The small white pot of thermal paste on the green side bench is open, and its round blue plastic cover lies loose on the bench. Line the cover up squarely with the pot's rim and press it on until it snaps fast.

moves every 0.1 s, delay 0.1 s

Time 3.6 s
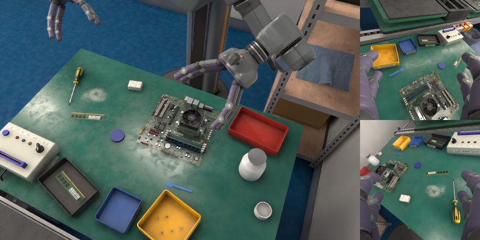C556 R400668465529552420407534489151t522413676i522587676m478587676r478413676e407698599 L515650363426556464445480581152t522588676i522412676m478412676r478588676e598690452

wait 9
L499501501t500499500i500501500m500501500r500499500
L493506502500500499500t500491500i500509500m500509500r500491500
L485513504500499498500t500488500i500512500m500512500r500488500
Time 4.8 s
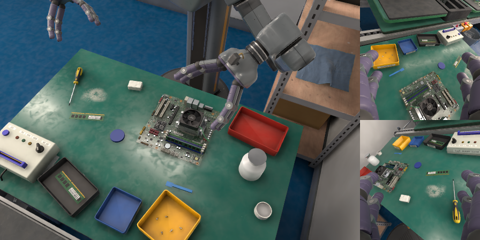C556 R400668465529552420407534489151t522413676i522587676m478587676r478413676e407698599 L515650364426556464445480581152t522587676i522413676m478413676r478587676e598690452

L478520507500498497500t500489500i500511500m500511500r500489500
L472525509500498496500t500492500i500511500m500511500r500489500
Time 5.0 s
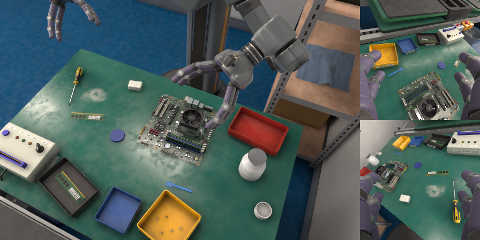C556 R400668465529552420407534489151t522413676i522587676m478587676r478413676e407698599 L512653364427557463444480581140t522579676i522421676m478421676r478579676e598690453

L468528510500498496500t500495500i500511500m500511500r500489500
L466531510500498496500t500495500i500511500m500511500r500489500
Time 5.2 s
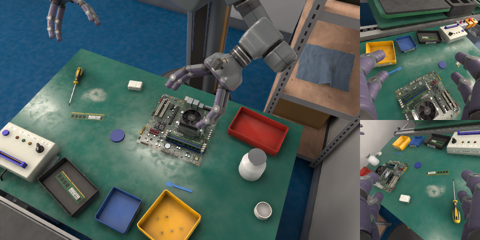C556 R400668465529552420407534489151t522413676i522587676m478587676r478413676e407698599 L505659366429560462442482580128t522574676i522427676m478427676r478573676e599691454

L465532510500497496500t500494500i500511500m500511500r500489500
L464531511500497496500t500493500i500511500m500511500r500489500
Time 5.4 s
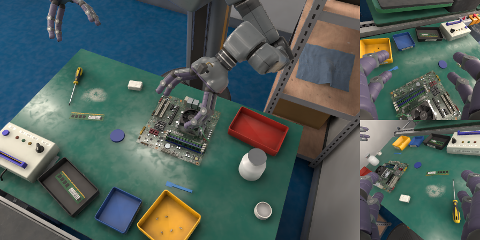C556 R400668465529552420407534489151t522413676i522587676m478587676r478413676e407698599 L498666368432562461441484579118t522570676i522434676m478434676r478566676e599691455

L464531511500498496500t500492500i500511500m500511500r500489500e497499494
L464532511501498495500t500492500i500512500m500512500r500488500e495498491
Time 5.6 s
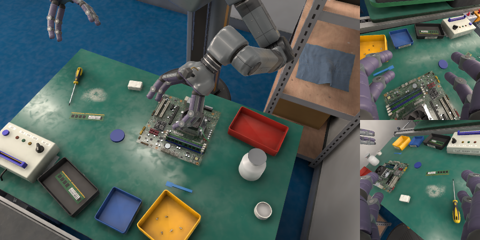C556 R400668465529552420407534489151t522413676i522587676m478587676r478413676e407698599 L490673371435564460438486577107t522566676i522440676m478440676r478560676e599691454

L464532511501498495500t500491500i500512498m500512498r500488498e493496488
L464531511500498496500t500491499i500512492m500512492r500488492e492496486
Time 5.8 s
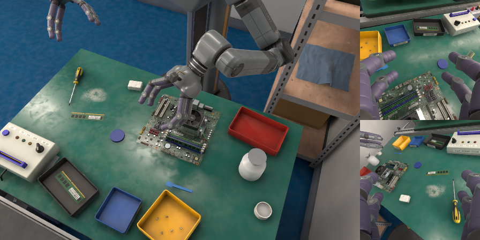C556 R400668465529552420407534489151t522413676i522587676m478587676r478413676e407698599 L482681373438567459436488576095t522561676i522447676m478447676r478553676e598690452

L465532511500498496500t500491499i500505497m500505497r500495497e489498485
L465532510500498496500t500491500i500504494m500504494r500496494e483500484
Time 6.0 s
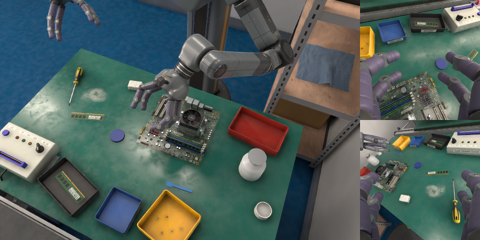C556 R400668465528552420407534489151t522413676i522587676m478587676r478413676e407698599 L474688375441569458435490575081t522555676i522456673m478456673r478544673e596689449

L464531510500498496500t500488492e478504485
L464531510500497496500t500493500i500511496m500511496r500489496e473508487
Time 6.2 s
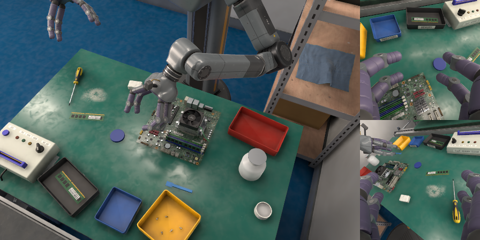C556 R400668465528552420407534489151t522413676i522587676m478587676r478413676e407698599 L466695378445571457433492574073t522550675i522458671m478458671r478542671e593689445

L464532510500497495500t500497497i500500499m500500499r500500499e469511490
L465531510501498495500t500496499i500505499m500505499r500495499e466514493
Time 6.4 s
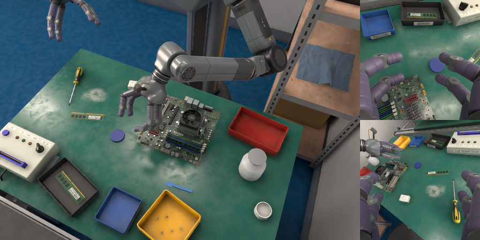C556 R400668465528552420407534489151t522413676i522587676m478587676r478413676e407697599 L456705380449574456431495572060t522542673i522463667m478463667r478537667e583692441

L467529510501498496500t500486495i500514496m500514496r500487496
L471525509500498497500t500499498i500499500m500499500r500501500
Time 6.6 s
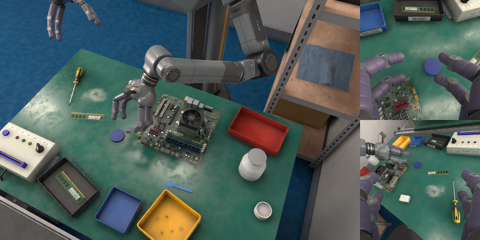C556 R400668465528552420407534489151t522413676i522587676m478587676r478413676e407698599 L449711383453576456429497571057t522540671i522464667m478464667r478536667e575696440

L478519507500499498500t500503497i500493501m500493501r500507501
L484514505500499498500
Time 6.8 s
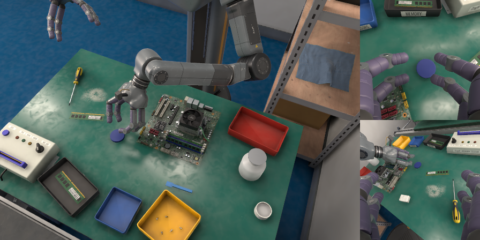C556 R400668465529552420407534489151t522413676i522587676m478587676r478413676e407698599 L444716384455577455428499570044t522534669i522471665m478471665r478530665e572697440

L492507502
L498502501
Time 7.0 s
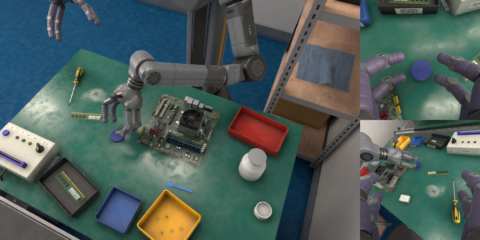C556 R400668465529552420407534489151t522413676i522587676m478587676r478413676e407698599 L440720386457578454428500569060t522540668i522461667m478461667r478539667e568698440

L500500500
hold
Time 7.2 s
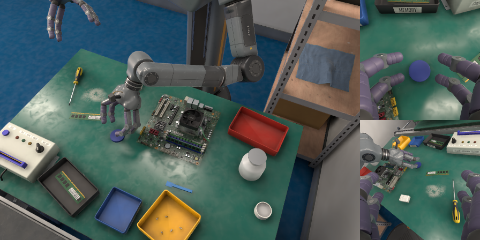C556 R400668465529552420407534489151t522413676i522587676m478587676r478413676e407698599 L439720386457578454428500569061t522540667i522460667m478460667r478540667e568698440

L499500499
L496505496
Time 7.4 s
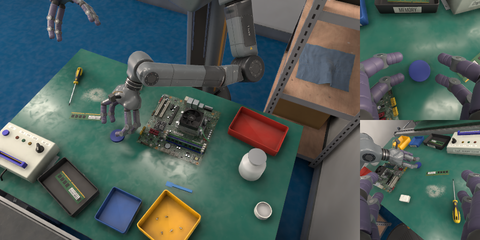C556 R400668465529552420407534489151t522413676i522587676m478587676r478413676e407698599 L439720385457578454428500569061t522540667i522460667m478460667r478540667e568698440

L494511493
L494516493e495505504
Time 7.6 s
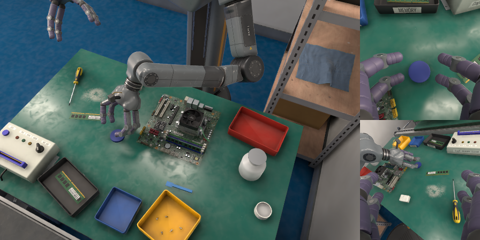C556 R400668465529552420407534489151t522413676i522587676m478587676r478413676e407698599 L439721385456578454428500569061t522540667i522460667m478460667r478540667e567698440

L495518495e496506506
L498517498
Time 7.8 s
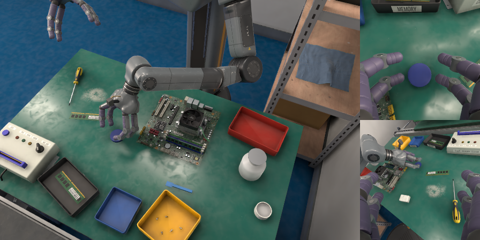C556 R400668465529552420407534489151t522413676i522587676m478587676r478413676e407698599 L437725383457578455428500569061t522540667i522460667m478460667r478540667e565700441

L500514499
L501510500
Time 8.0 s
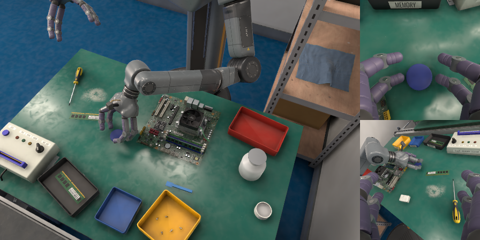C556 R400668465529552420407534489151t522413676i522587676m478587676r478413676e407697599 L436728382457578455428500569061t522540667i522460667m478460667r478540667e565700442

L500506500
hold
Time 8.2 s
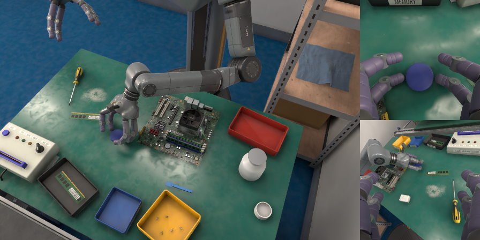C556 R400668465529552420407534489151t522413676i522587676m478587676r478413676e407697599 L437730382456577454428500569061t522540667i522460667m478460667r478540667e566700442

hold
hold
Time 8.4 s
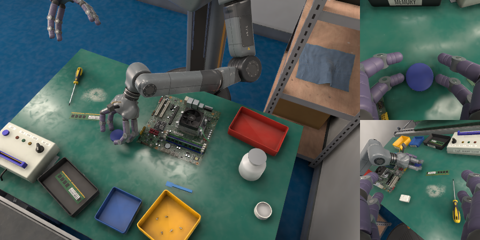C556 R400668465529552420407534489151t522413676i522587676m478587676r478413676e407697599 L436730382456577454428500569061t522540667i522460667m478460667r478540667e566700442

L499504499t500496494i500504492m500505492r500495492
L498503498t500494490
L497502497i500504492m500505492r500495492
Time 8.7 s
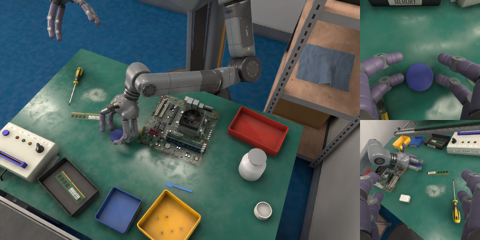C556 R400668465529552420407534489151t522413676i522587676m478587676r478413676e407698599 L436730382456578454428500569059t522539666i522461666m478461666r478539666e565700442

L498500497i500504495m500504495r500496495
L499500499i500503496r500501501
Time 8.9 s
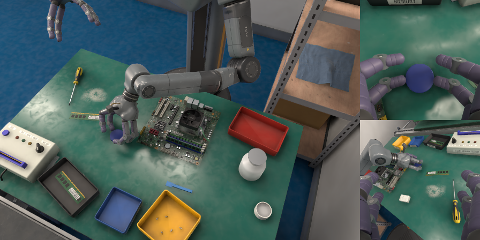C556 R400668465529552420407534489151t522413676i522587676m478587676r478413676e407698599 L436731381457578455428500569051t522534659i522465660m478465659r478535659e565700442

Lt500500499i500502498m500499500
L500499500t500499498m500499501
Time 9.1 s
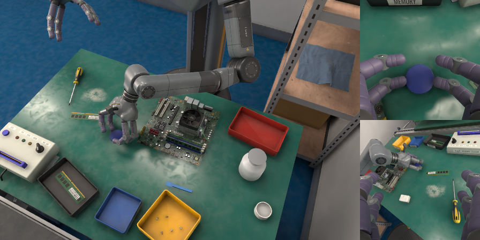C556 R400668465529552420407534489151t522413676i522587676m478587676r478413676e407698599 L435731381457578454428500569048t522534657i522467656m478467657r478535658e564700442

Lt500499502i500502500m500501500r500498499
Lt500499503i500505499m500506497r500493496
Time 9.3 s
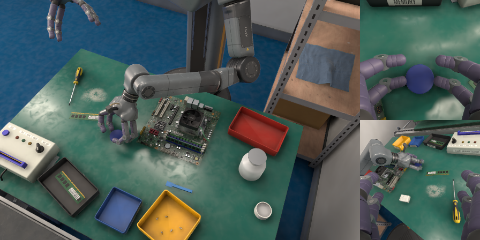C556 R400668465529552420407534489151t522413676i522587676m478587676r478413676e407698599 L435731381456578455428500569047t522534657i522468656m478466657r478536660e564700442

Lt500497501i500508497m500509495r500490493
Lt500500498i500501500m500499500r500500501
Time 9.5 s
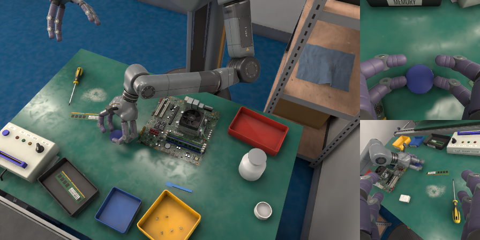C556 R400668465529552420407534489151t522413676i522587676m478587676r478413676e407698599 L435731381456578454428500569045t522533659i522469656m478467657r478534658e564700442

Lt500498497i500501500m500503500r500497500
Lt500500498i500494502m500501500r500498499
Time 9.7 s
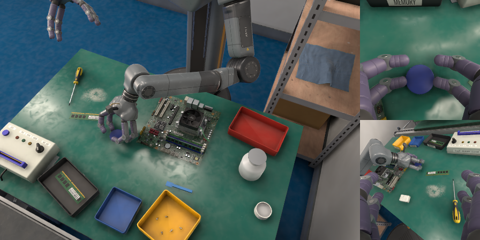C556 R400668465529552420407534489151t522413676i522587676m478587676r478413676e407698599 L435731381456578454428500569039t522532658i522473654m478467656r478534657e564700442

Lt500500499r500498497
L500498500m500502499
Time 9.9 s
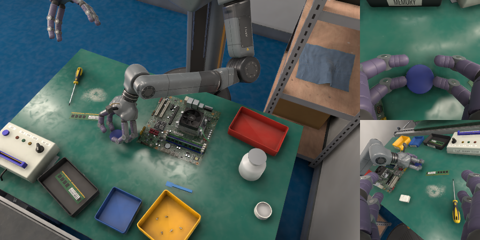C556 R400668465529552420407534489151t522413676i522587676m478587676r478413676e407698599 L435731381456578455428500569041t522531656i522472655m478467657r478534658e564700442

L501492499r500497498
L503483498m500503498r500497498
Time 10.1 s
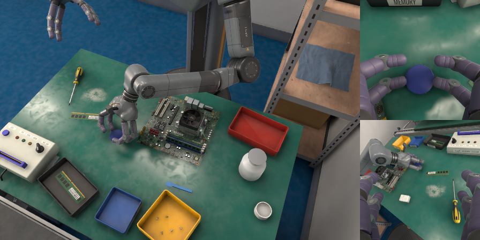C556 R400668465529552420407534489151t522413676i522587676m478587676r478413676e407698599 L435730381456578454428500569045t522532656i522468656m478466657r478534656e564700441

L506475497500498500500e500496495
L512469493500496500500e501495495
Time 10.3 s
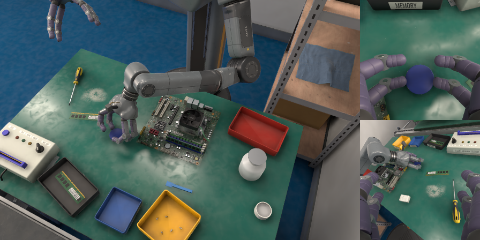C556 R400668465529552420407534489151t522413676i522587676m478587676r478413676e407698599 L436727381456578454428500569045t522532656i522468656m478466657r478534656e565699440

L522466487500494500500m500504498r500496499e507492493
L531470481500492500500e514490493
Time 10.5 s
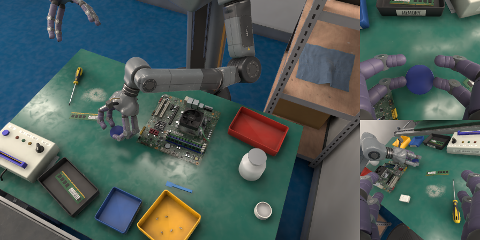C556 R400668465529552420407534489151t522413676i522587676m478587676r478413676e407697599 L439720379458577453426500567045t522532656i522468656m478466656r478534656e565698439

L538480476500492500500e520490496
L542489473500492499500m500505499r500495499e523490500
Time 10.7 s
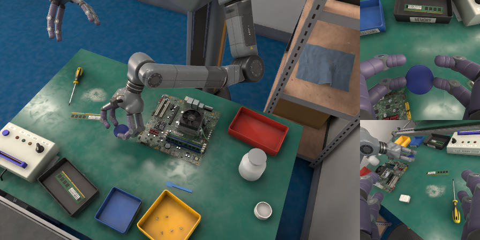C556 R400668465529552420407534489151t522413676i522587676m478587676r478413676e407698599 L445713375460577450422500562045t522532656i522468656m478466656r478534656e568696438

L543494472500491499500e524490502
L543495472500491500500e524490503
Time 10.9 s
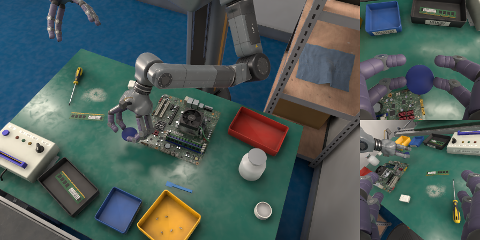C556 R400668465529552420407534489151t522413676i522587676m478587676r478413676e407698599 L455711369464577448418500558046t522532656i522468656m478466656r478534656e574694438

L543496472500491500500r500494499e523491503
L543496472500491500500m500506498e521492504
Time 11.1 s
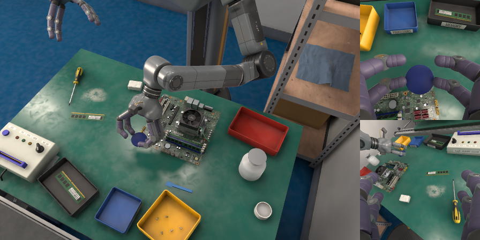C556 R400668465529552420407534489151t522413676i522587676m478587676r478413676e407698599 L467709361468577445414500550046t522532656i522468656m478466656r478534656e582691439

L543496472500491499500e518492504
L543496472500491499500r500494498e517492504
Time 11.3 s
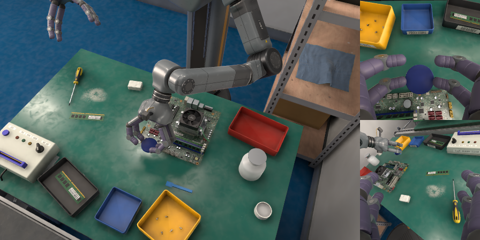C556 R400668465529552420407534489151t522413676i522587676m478587676r478413676e407698599 L474708356470577444411499546046t522532656i522468656m478466656r478534656e584690440

L543496472500492500500m500507498r500493498e515493505
L543496472500492500500e513494505
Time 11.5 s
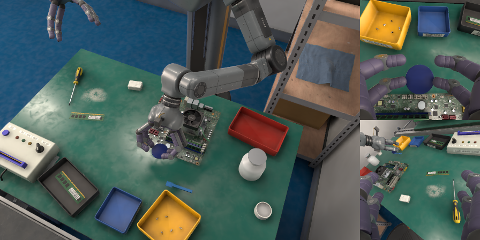C556 R400668465529552420407534489151t522413676i522587676m478587676r478413676e407698599 L484708350475578442408500540046t522532656i522468656m478466656r478534657e588688441

L543496472500491499500m500507497e511494503
L543496472500491499500r500493497e509495502
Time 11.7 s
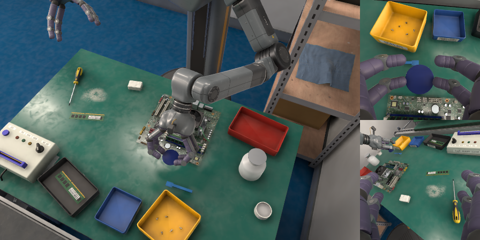C556 R400668465529552420407534489151t522413676i522587676m478587676r478413676e407698599 L496706342479578441406499533046t522532656i522468656m478466656r478534657e592686442

L543495472500491499500m500508497r500492497e508496502
L543495472499491499500e507495502
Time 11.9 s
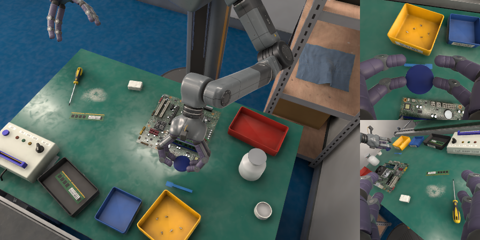C556 R400668465529552420407534489151t522413676i522587676m478587676r478413676e407698599 L504706337482578440404499528046t522532656i522468656m478466656r478534657e593686443

L544496473499491500500e506495502
L545498475500491500500e506496502
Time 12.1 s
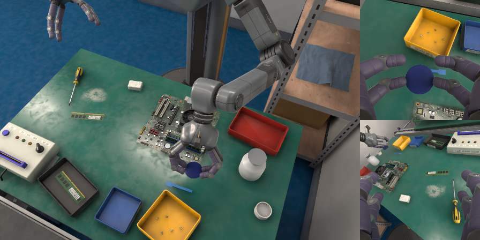C556 R400668465529552420407534489151t522413676i522587676m478587676r478413676e407698599 L514705331486578439402500522046t522532656i522468656m478466656r478534657e595685443

L546500477500491499500m500509497r500491496e506498503
L547501480500491499500e506499504
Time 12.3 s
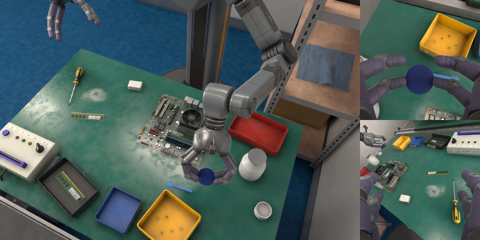C556 R400668465529552420407534489151t522413676i522587676m478587676r478413676e407698599 L527704324491578438401500513046t522532656i522468656m478466656r478534657e597684444

L548503484500491500500e507500507
L549506488499491500500e508502510
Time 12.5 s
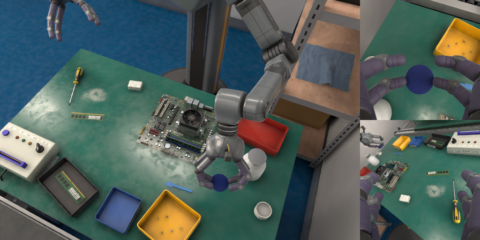C556 R400668465529552420407534489151t522413676i522587676m478587676r478413676e407698599 L538705319496578438400500507046t522532656i522468656m478466656r478534656e598684445

L550508492499491499500m500510496r500490496e508503512
L548509495500492499500e507504512
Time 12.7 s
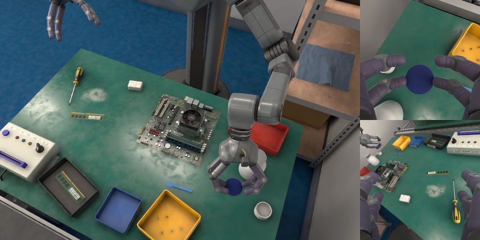C556 R400668465529552420407534489151t522413676i522587676m478587676r478413676e407698599 L546706317498578437400499502046t522532656i522468656m478466656r478534656e599684447

L542509498500493500500
L535510500500494500500m500511496
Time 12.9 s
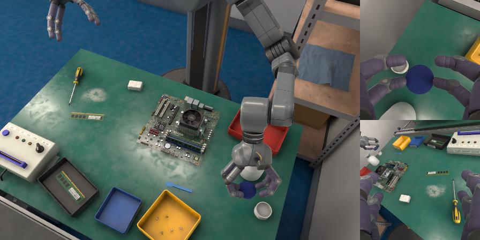C556 R400668465529552420407534489151t522413676i522587676m478587676r478413676e407698599 L557708316503578437400500496046t522532656i522468656m478466656r478534656e601685449

L526507501500495499500r500489495
L517504501500496499500
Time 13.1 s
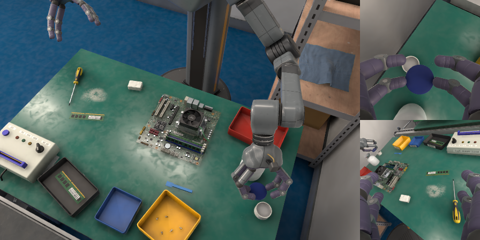C556 R400668465529552420407534489151t522413676i522587676m478587676r478413676e407698599 L565710316505578437400499491046t522532656i522468656m478466656r478534656e602686452

L507502501m500512496
hold
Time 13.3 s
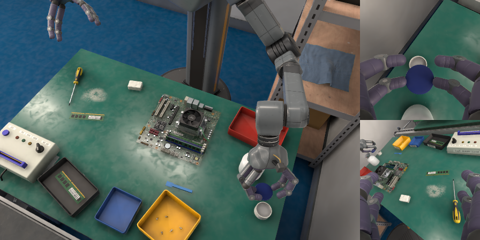C556 R400668465529552420407534489151t522413676i522587676m478587676r478413676e407698599 L569711316507578438401500488046t522532656i522468656m478466656r478534656e603686453

L500500500
L500500500m500512495r500488495
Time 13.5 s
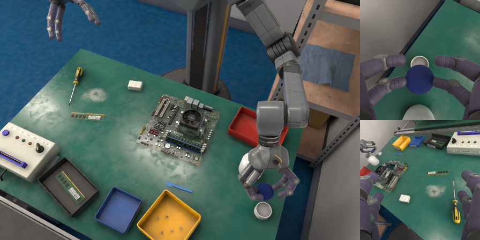C556 R400668465529552420407534489151t522413676i522587676m478587676r478413676e407698599 L570711316508578438401500488046t522532656i522468656m478466656r478534656e603686453

L500502498m500513495
L501506493501500500500
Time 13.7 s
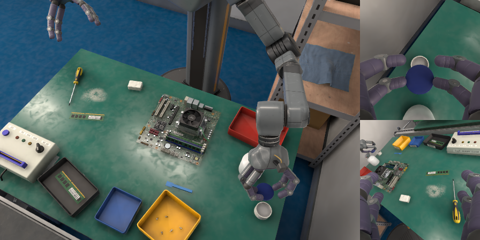C556 R400668465529552420407534489151t522413676i522587676m478587676r478413676e407698599 L570711316508578438401500488046t522532656i522468656m478466656r478533656e603686453

L502510488502500500500
L501513485503500500500r500487495
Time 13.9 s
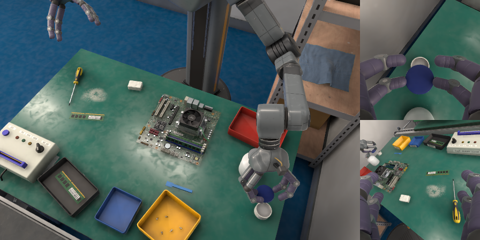C556 R400668465529552420407534489151t522413676i522587676m478587676r478413676e407698599 L570713314508579439401500487046t522532656i522468656m478466656r478534656e603686452

L502513484502500501500m500514495
L502513485502500501500m500514494e491498488
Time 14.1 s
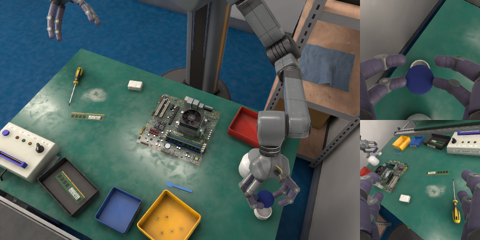C556 R400668465529552420407534489151t522413676i522587676m478587676r478413676e407698599 L571717310508580441401500487046t522532656i522468656m478466656r478533656e601684448

L501512488502500500500r500487494
L501511492m500515494
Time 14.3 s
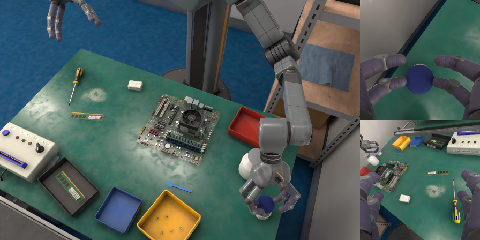C556 R400668465529552420407534489151t522413676i522587676m478587676r478413676e407698599 L571720307508581442401500487046t522532656i522468656m478466656r478534656e599683445

L501512496r500486494
L500510499
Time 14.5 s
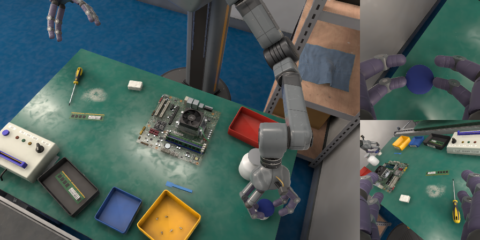C556 R400668465529552420407534489151t522413676i522587676m478587676r478413676e407698599 L571722306508581442401500487046t522532656i522468656m478466656r478534656e598683445

L500508500
L500506500m500516494
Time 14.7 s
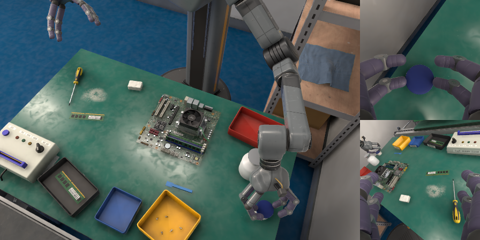C556 R400668465529552420407534489151t522413676i522587676m478587676r478413676e407698599 L571725306508581442401500487046t522532656i522468656m478466656r478534656e598684445

L500504500r500485494
Lm500516493
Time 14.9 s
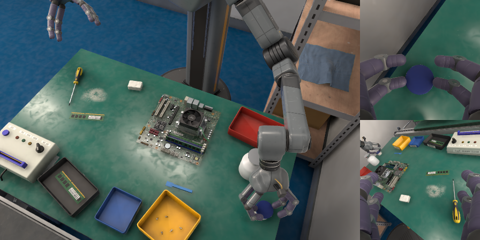C556 R400668465529552420407534489151t522413676i522587676m478587676r478413676e407698599 L571725306508581442401500487046t522532656i522468656m478466656r478534656e598684445

hold
Lm500517493
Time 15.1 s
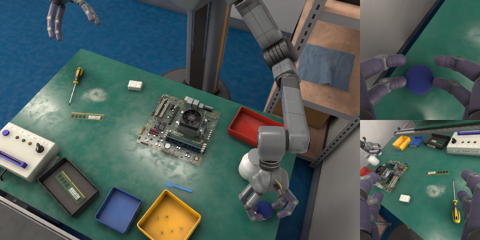C556 R400668465529552420407534489151t522413676i522587676m478587676r478413676e407698599 L571726306508581442401500487046t522532656i522468656m478466656r478534656e598684445

hold
L499499501t500504505i500493509m500512504r500490505
L499497501t500505508m500511506r500490507
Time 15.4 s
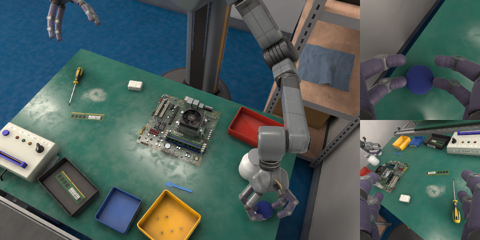C556 R400668465529552420407534489151t522413676i522587676m478587676r478413676e407698599 L571725306508581442401500487046t522532656i522467657m478466656r478534656e598684445

L500496502m500510507r500492507
L500498502m500508504r500494504
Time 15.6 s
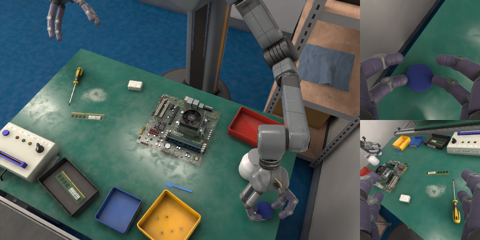C556 R400668465529552420407534489151t522413676i522587676m478587676r478413676e407698599 L571724306508581442401500487056t522536662i522461664m478468663r478532663e598684445

L500498502t500502502m500506501r500495502
Lt500502501m500504500r500497500
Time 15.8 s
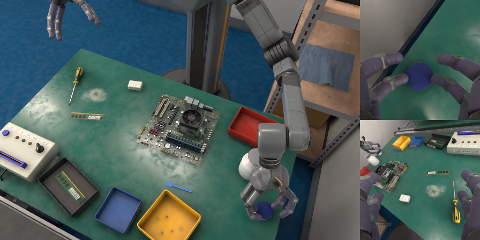C556 R400668465529552420407534489151t522413676i522587676m478587676r478413676e407698599 L571723307508581442401500487058t522537664i522461665m478469666r478532666e598684445

Lt500500499m500502499r500498499
Lt500500499m500501499r500500499
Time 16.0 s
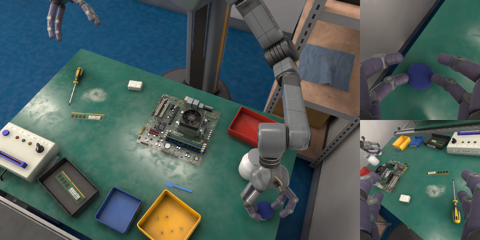C556 R400668465529552420407534489151t522413676i522587676m478587676r478413676e407698599 L571723307508581442401500487059t522539665i522461665m478469667r478532667e599684446

Lt500501500m500499498r500501498
Lt500501501m500498498r500502498
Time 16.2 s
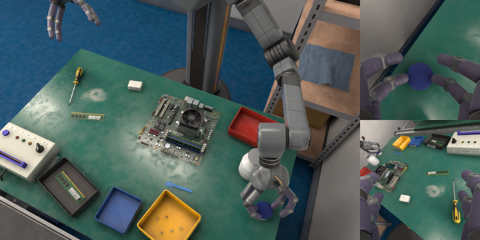C556 R400668465529552420407534489151t522413676i522587676m478587676r478413676e407698599 L571723307508581442401500487058t522538664i522461665m478469666r478532666e599684446

Lm500496498r500504499
Lm500494500r500506500
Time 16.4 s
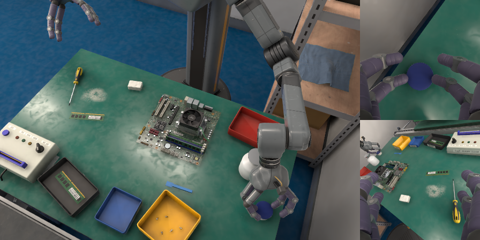C556 R400668465529552420407534489151t522413676i522587676m478587676r478413676e407698599 L571723307508581442401500487059t522539665i522461665m478467664r478534665e599684446

Lm500494500
hold
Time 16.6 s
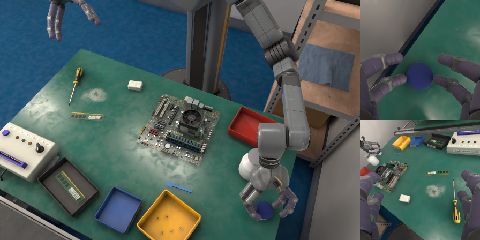C556 R400668465529552420407534489151t522413676i522587676m478587676r478413676e407698599 L571723307508581442401500487059t522539665i522461665m478464664r478537665e599684446

hold
Lt500496495i500507491m500506491r500494491
Lt500488491i500512491m500512491r500489491
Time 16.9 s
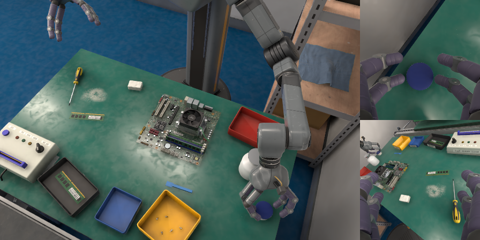C556 R400668465529552420407534489151t522413676i522587676m478587676r478413676e407698599 L571723307508581442401500487059t522539665i522461665m478461665r478538665e599684446

Li500511493m500511493r500489493
Li500504498m500502498r500498498
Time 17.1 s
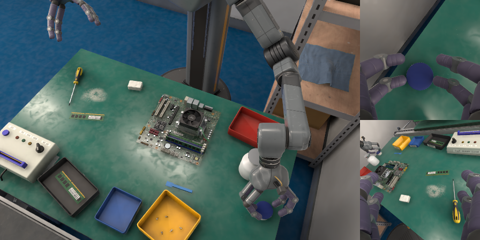C556 R400668465529552420407534489151t522413676i522587676m478587676r478413676e407698599 L571723307508581442401500487047t522534660i522467658m478468658r478532658e599684446

Li500504499m500503500r500497499
Lt500498500
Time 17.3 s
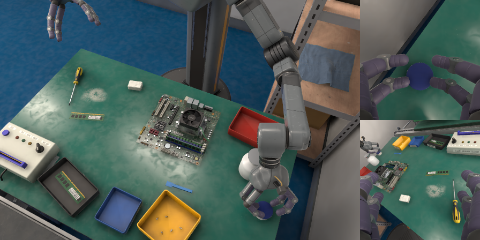C556 R400668465529552420407534489151t522413676i522587676m478587676r478413676e407698599 L571723307508581442401500487036t522527656i522472657m478472656r478528656e599684446

Lt500506505i500507498m500507498r500493498
Lt500501501i500501500m500502500r500498500
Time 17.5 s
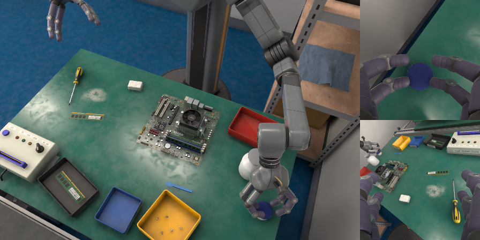C556 R400668465529552420407534489151t522413676i522587676m478587676r478413676e407698599 L571723307508581442401500487034t522527656i522474656m478473656r478527656e599684446

Lt500498499
L500499499m500498501
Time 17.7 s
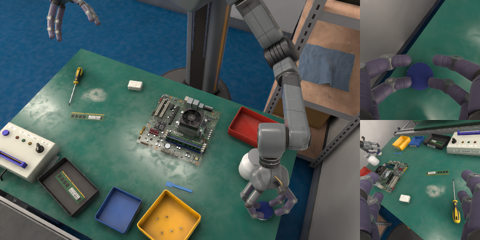C556 R400668465529552420407534489151t522413676i522587676m478587676r478413676e407698599 L571723307508581442401500487034t522530659i522477655m478476655r478524655e599684446

L501500497
L501501496
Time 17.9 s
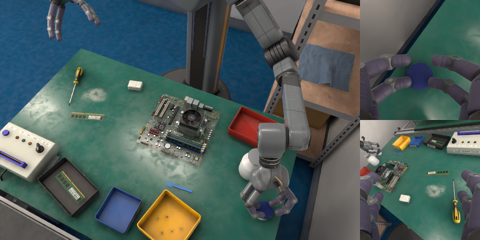C556 R400668465529552420407534489151t522413676i522587676m478587676r478413676e407698599 L571723307508581442401500487032t522526656i522475656m478475656r478525656e599684445

L501502496
L501503497
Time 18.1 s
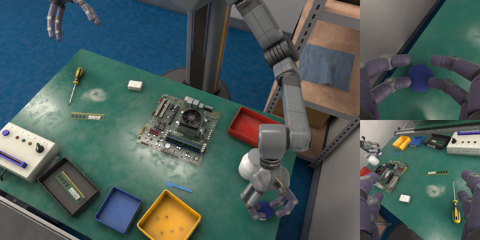C556 R400668465529552420407534489151t522413676i522587676m478587676r478413676e407698599 L571723306508581442401500487032t522526656i522475656m478475656r478525656e598683445

L500503498
L500504499
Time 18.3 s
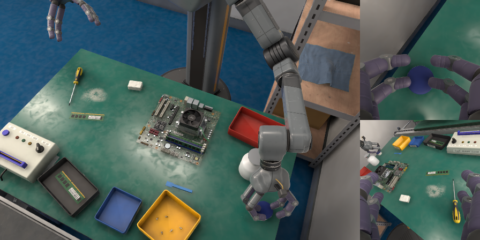C556 R400668465529552420407534489151t522413676i522587676m478587676r478413676e407698599 L572724305508581442401500487032t522526656i522475656m478475656r478525656e598683444

L500505500e497504501
L500508501
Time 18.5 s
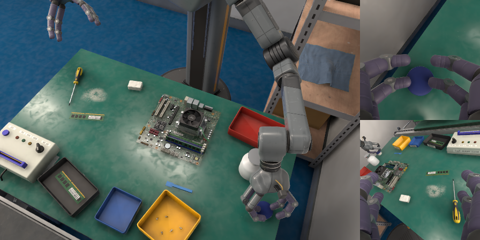C556 R400668465529552420407534489151t522413676i522587676m478587676r478413676e407698599 L572725305508581442401500487032t522526656i522475656m478475656r478525656e598683444

L500512501
L500516501r500501501e501501502
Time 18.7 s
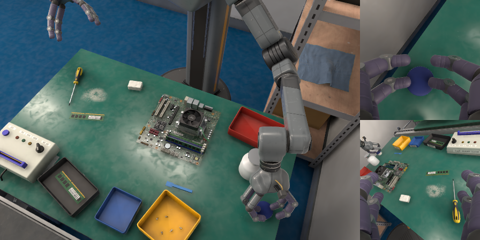C556 R400668465529552420407534489151t522413676i522587676m478587676r478413676e407698599 L571725305508581442401500487032t522526656i522475656m478474655r478525655e597684444

L500519501e504498501
L501521501r500502502e505497502
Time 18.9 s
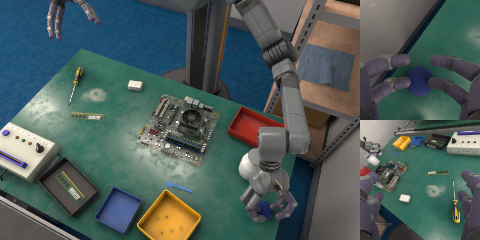C556 R400668465529552420407534489151t522413676i522587676m478587676r478413676e407697599 L571725305508581441401500488032t522526656i522475656m478474655r478524654e597684444

L501522501r500502503e503499503
Lm500501503r500502504e501502503
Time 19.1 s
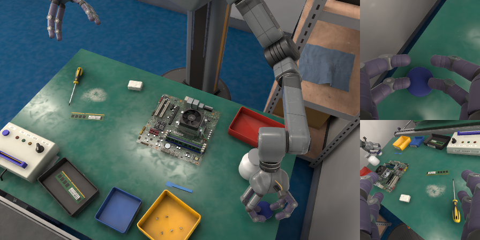C556 R400668466529552420407534489151t522413676i522587676m478587676r478413676e407698599 L571726304507581441401500488032t522526656i522475656m478474654r478525654e599682444

L501522502m500501504
Lr500503505
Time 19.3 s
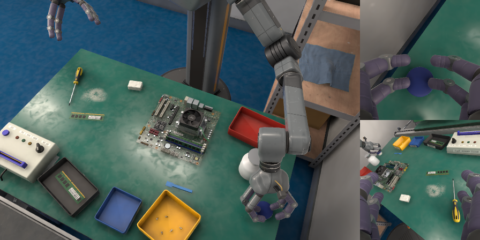C556 R400668466529552419407534489151t522413676i522587676m478587676r478413676e407697599 L571726304507581442401500488032t522526656i522475656m478473654r478524654e599681443

Lm500502505
L501523502
L501525501r500504505
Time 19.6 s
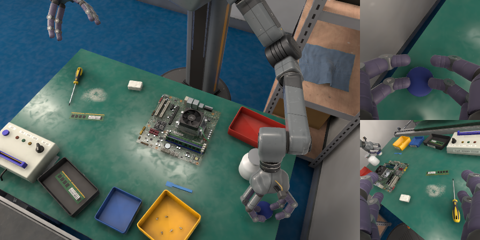C556 R400668466529552419407534489151t522413676i522587676m478587676r478413676e407697599 L571725305507581442401500488032t522526656i522475656m478474655r478524654e599681443

L500527501r500504505
L500528501m500501505
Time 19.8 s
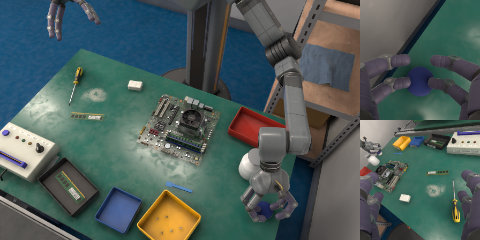C556 R400668466529552419407534489151t522413676i522587676m478587676r478413676e407697599 L571725305507581442401500488032t522526656i522475656m478474655r478525655e599681443

L501529501
Lr500505506
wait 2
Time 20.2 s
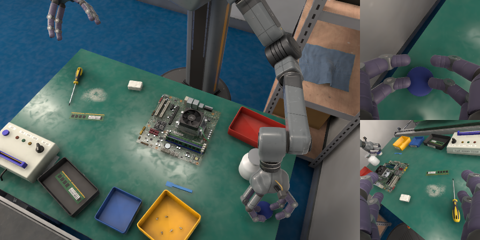C556 R400668466529552419407534489151t522413676i522587676m478587676r478413676e407697599 L571725305507581442401500488032t522526656i522475656m478474655r478524655e599681443

L501531501m500501505
L501532501
L501534501m500501506r500506507
L501535501m500500506
Lr500507507
hold
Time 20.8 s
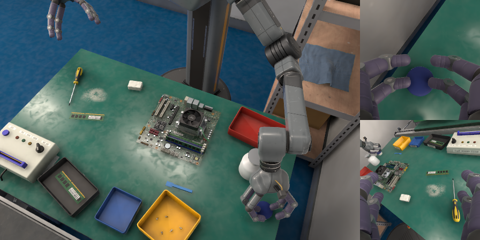C556 R400668466529552419407534489151t522413676i522587676m478587676r478413676e407697599 L571725305507581442401500488032t522526656i522475656m478474655r478524655e599680443

hold
L501515501t500508500i500491500m500490506r500517507
L501494501t500511507i500483514m500478520r500531519
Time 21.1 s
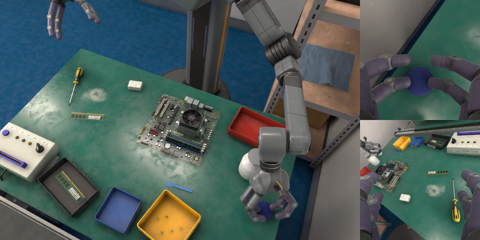C556 R400668466529552419407534489151t522413676i522587676m478587676r478413676e407697599 L571725305507581442401500488032t522526656i522475656m478475656r478525656e599680443

L500479501t500515515i500488513m500477519r500530519e505497503
L500468503t500511514i500492511m500479515r500525514e504497502
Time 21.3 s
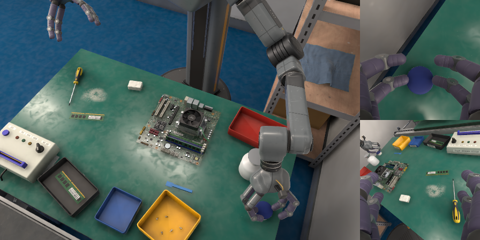C556 R400669465529552420407534489151t522413676i522587676m478587676r478413676e407698599 L571722305507582443401501488052t522534660i522463664m478462668r478543668e600679443

L499460509i500496505m500497502r500499502
L498460513t500505504m500504497r500490498
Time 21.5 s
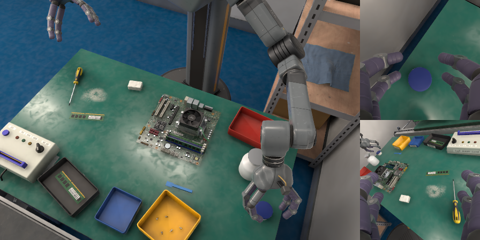C556 R400668465529552420407534489151t522413676i522587676m478587676r478413676e407698599 L571715306507581442401500487064t522542671i522459670m478450676r478556675e601679443

L498466516t500501500i500498502m500506496r500488497
L498472518
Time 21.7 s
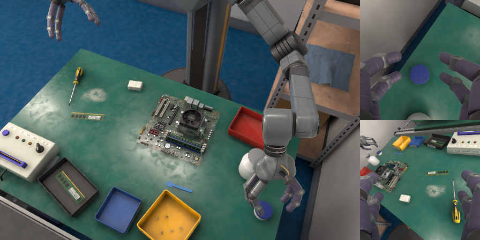C556 R400668465529552420407534489151t522413676i522587676m478587676r478413676e407698599 L571704310507581442401500487069t522545673i522457672m478456673r478546673e604676445

L498479517
L498485514
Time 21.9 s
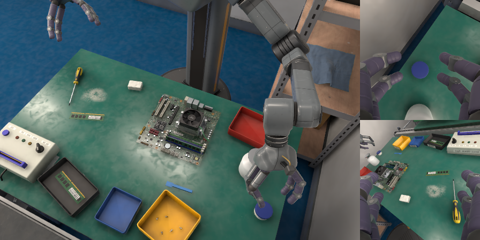C556 R400668465529552420407534489151t522413676i522587676m478587676r478413676e407698599 L570699314507581442401500487068t522543672i522457672m478457672r478544672e605677446

L499492508
hold
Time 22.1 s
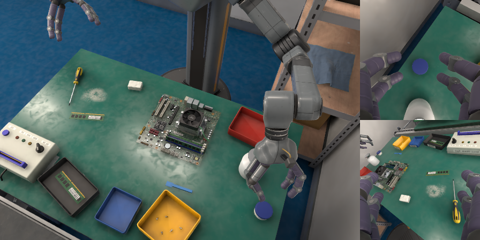C556 R400668465529552420407534489151t522413676i522587676m478587676r478413676e407697599 L570697316508581442401500487068t522543672i522457672m478457672r478544672e606677447

hold
hold
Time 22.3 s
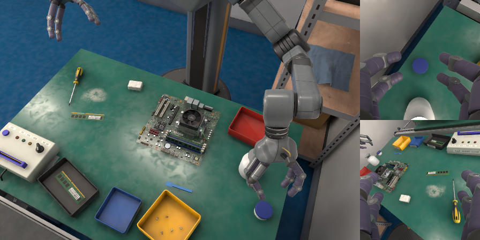C556 R400668465529552420407534489151t522413676i522587676m478587676r478413676e407698599 L570697316508581442401500487068t522543672i522457672m478457672r478544672e606677447

hold
hold
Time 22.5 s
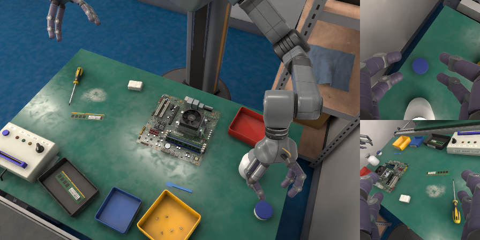C556 R400668465529552420407534489151t522413676i522587676m478587676r478413676e407698599 L570697316508581442401500487068t522543672i522457672m478457672r478544672e606677447

hold
hold
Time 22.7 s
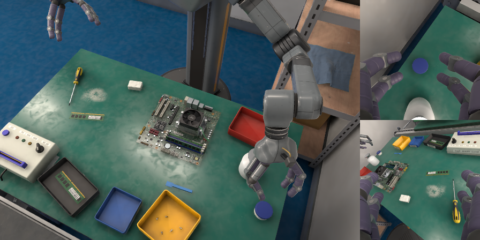C556 R400668465529552420407534489151t522413676i522587676m478587676r478413676e407697599 L570697316508581442401500487068t522543672i522457672m478457672r478544672e606677447

hold
hold
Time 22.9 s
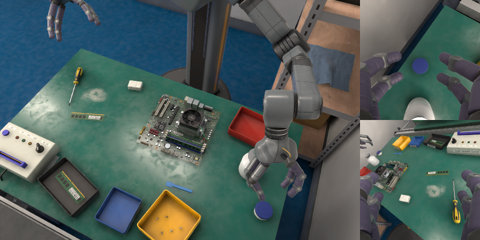C556 R400668465529552420407534489151t522413676i522587676m478587676r478413676e407698599 L570697316508581442401500487068t522543672i522457672m478457672r478544672e606677447

hold
hold
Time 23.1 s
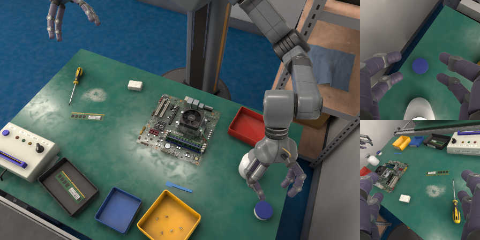C556 R400668465529552420407534489151t522413676i522587676m478587676r478413676e407698599 L570697316508581442401500487068t522543672i522457672m478457672r478544672e606677447

done
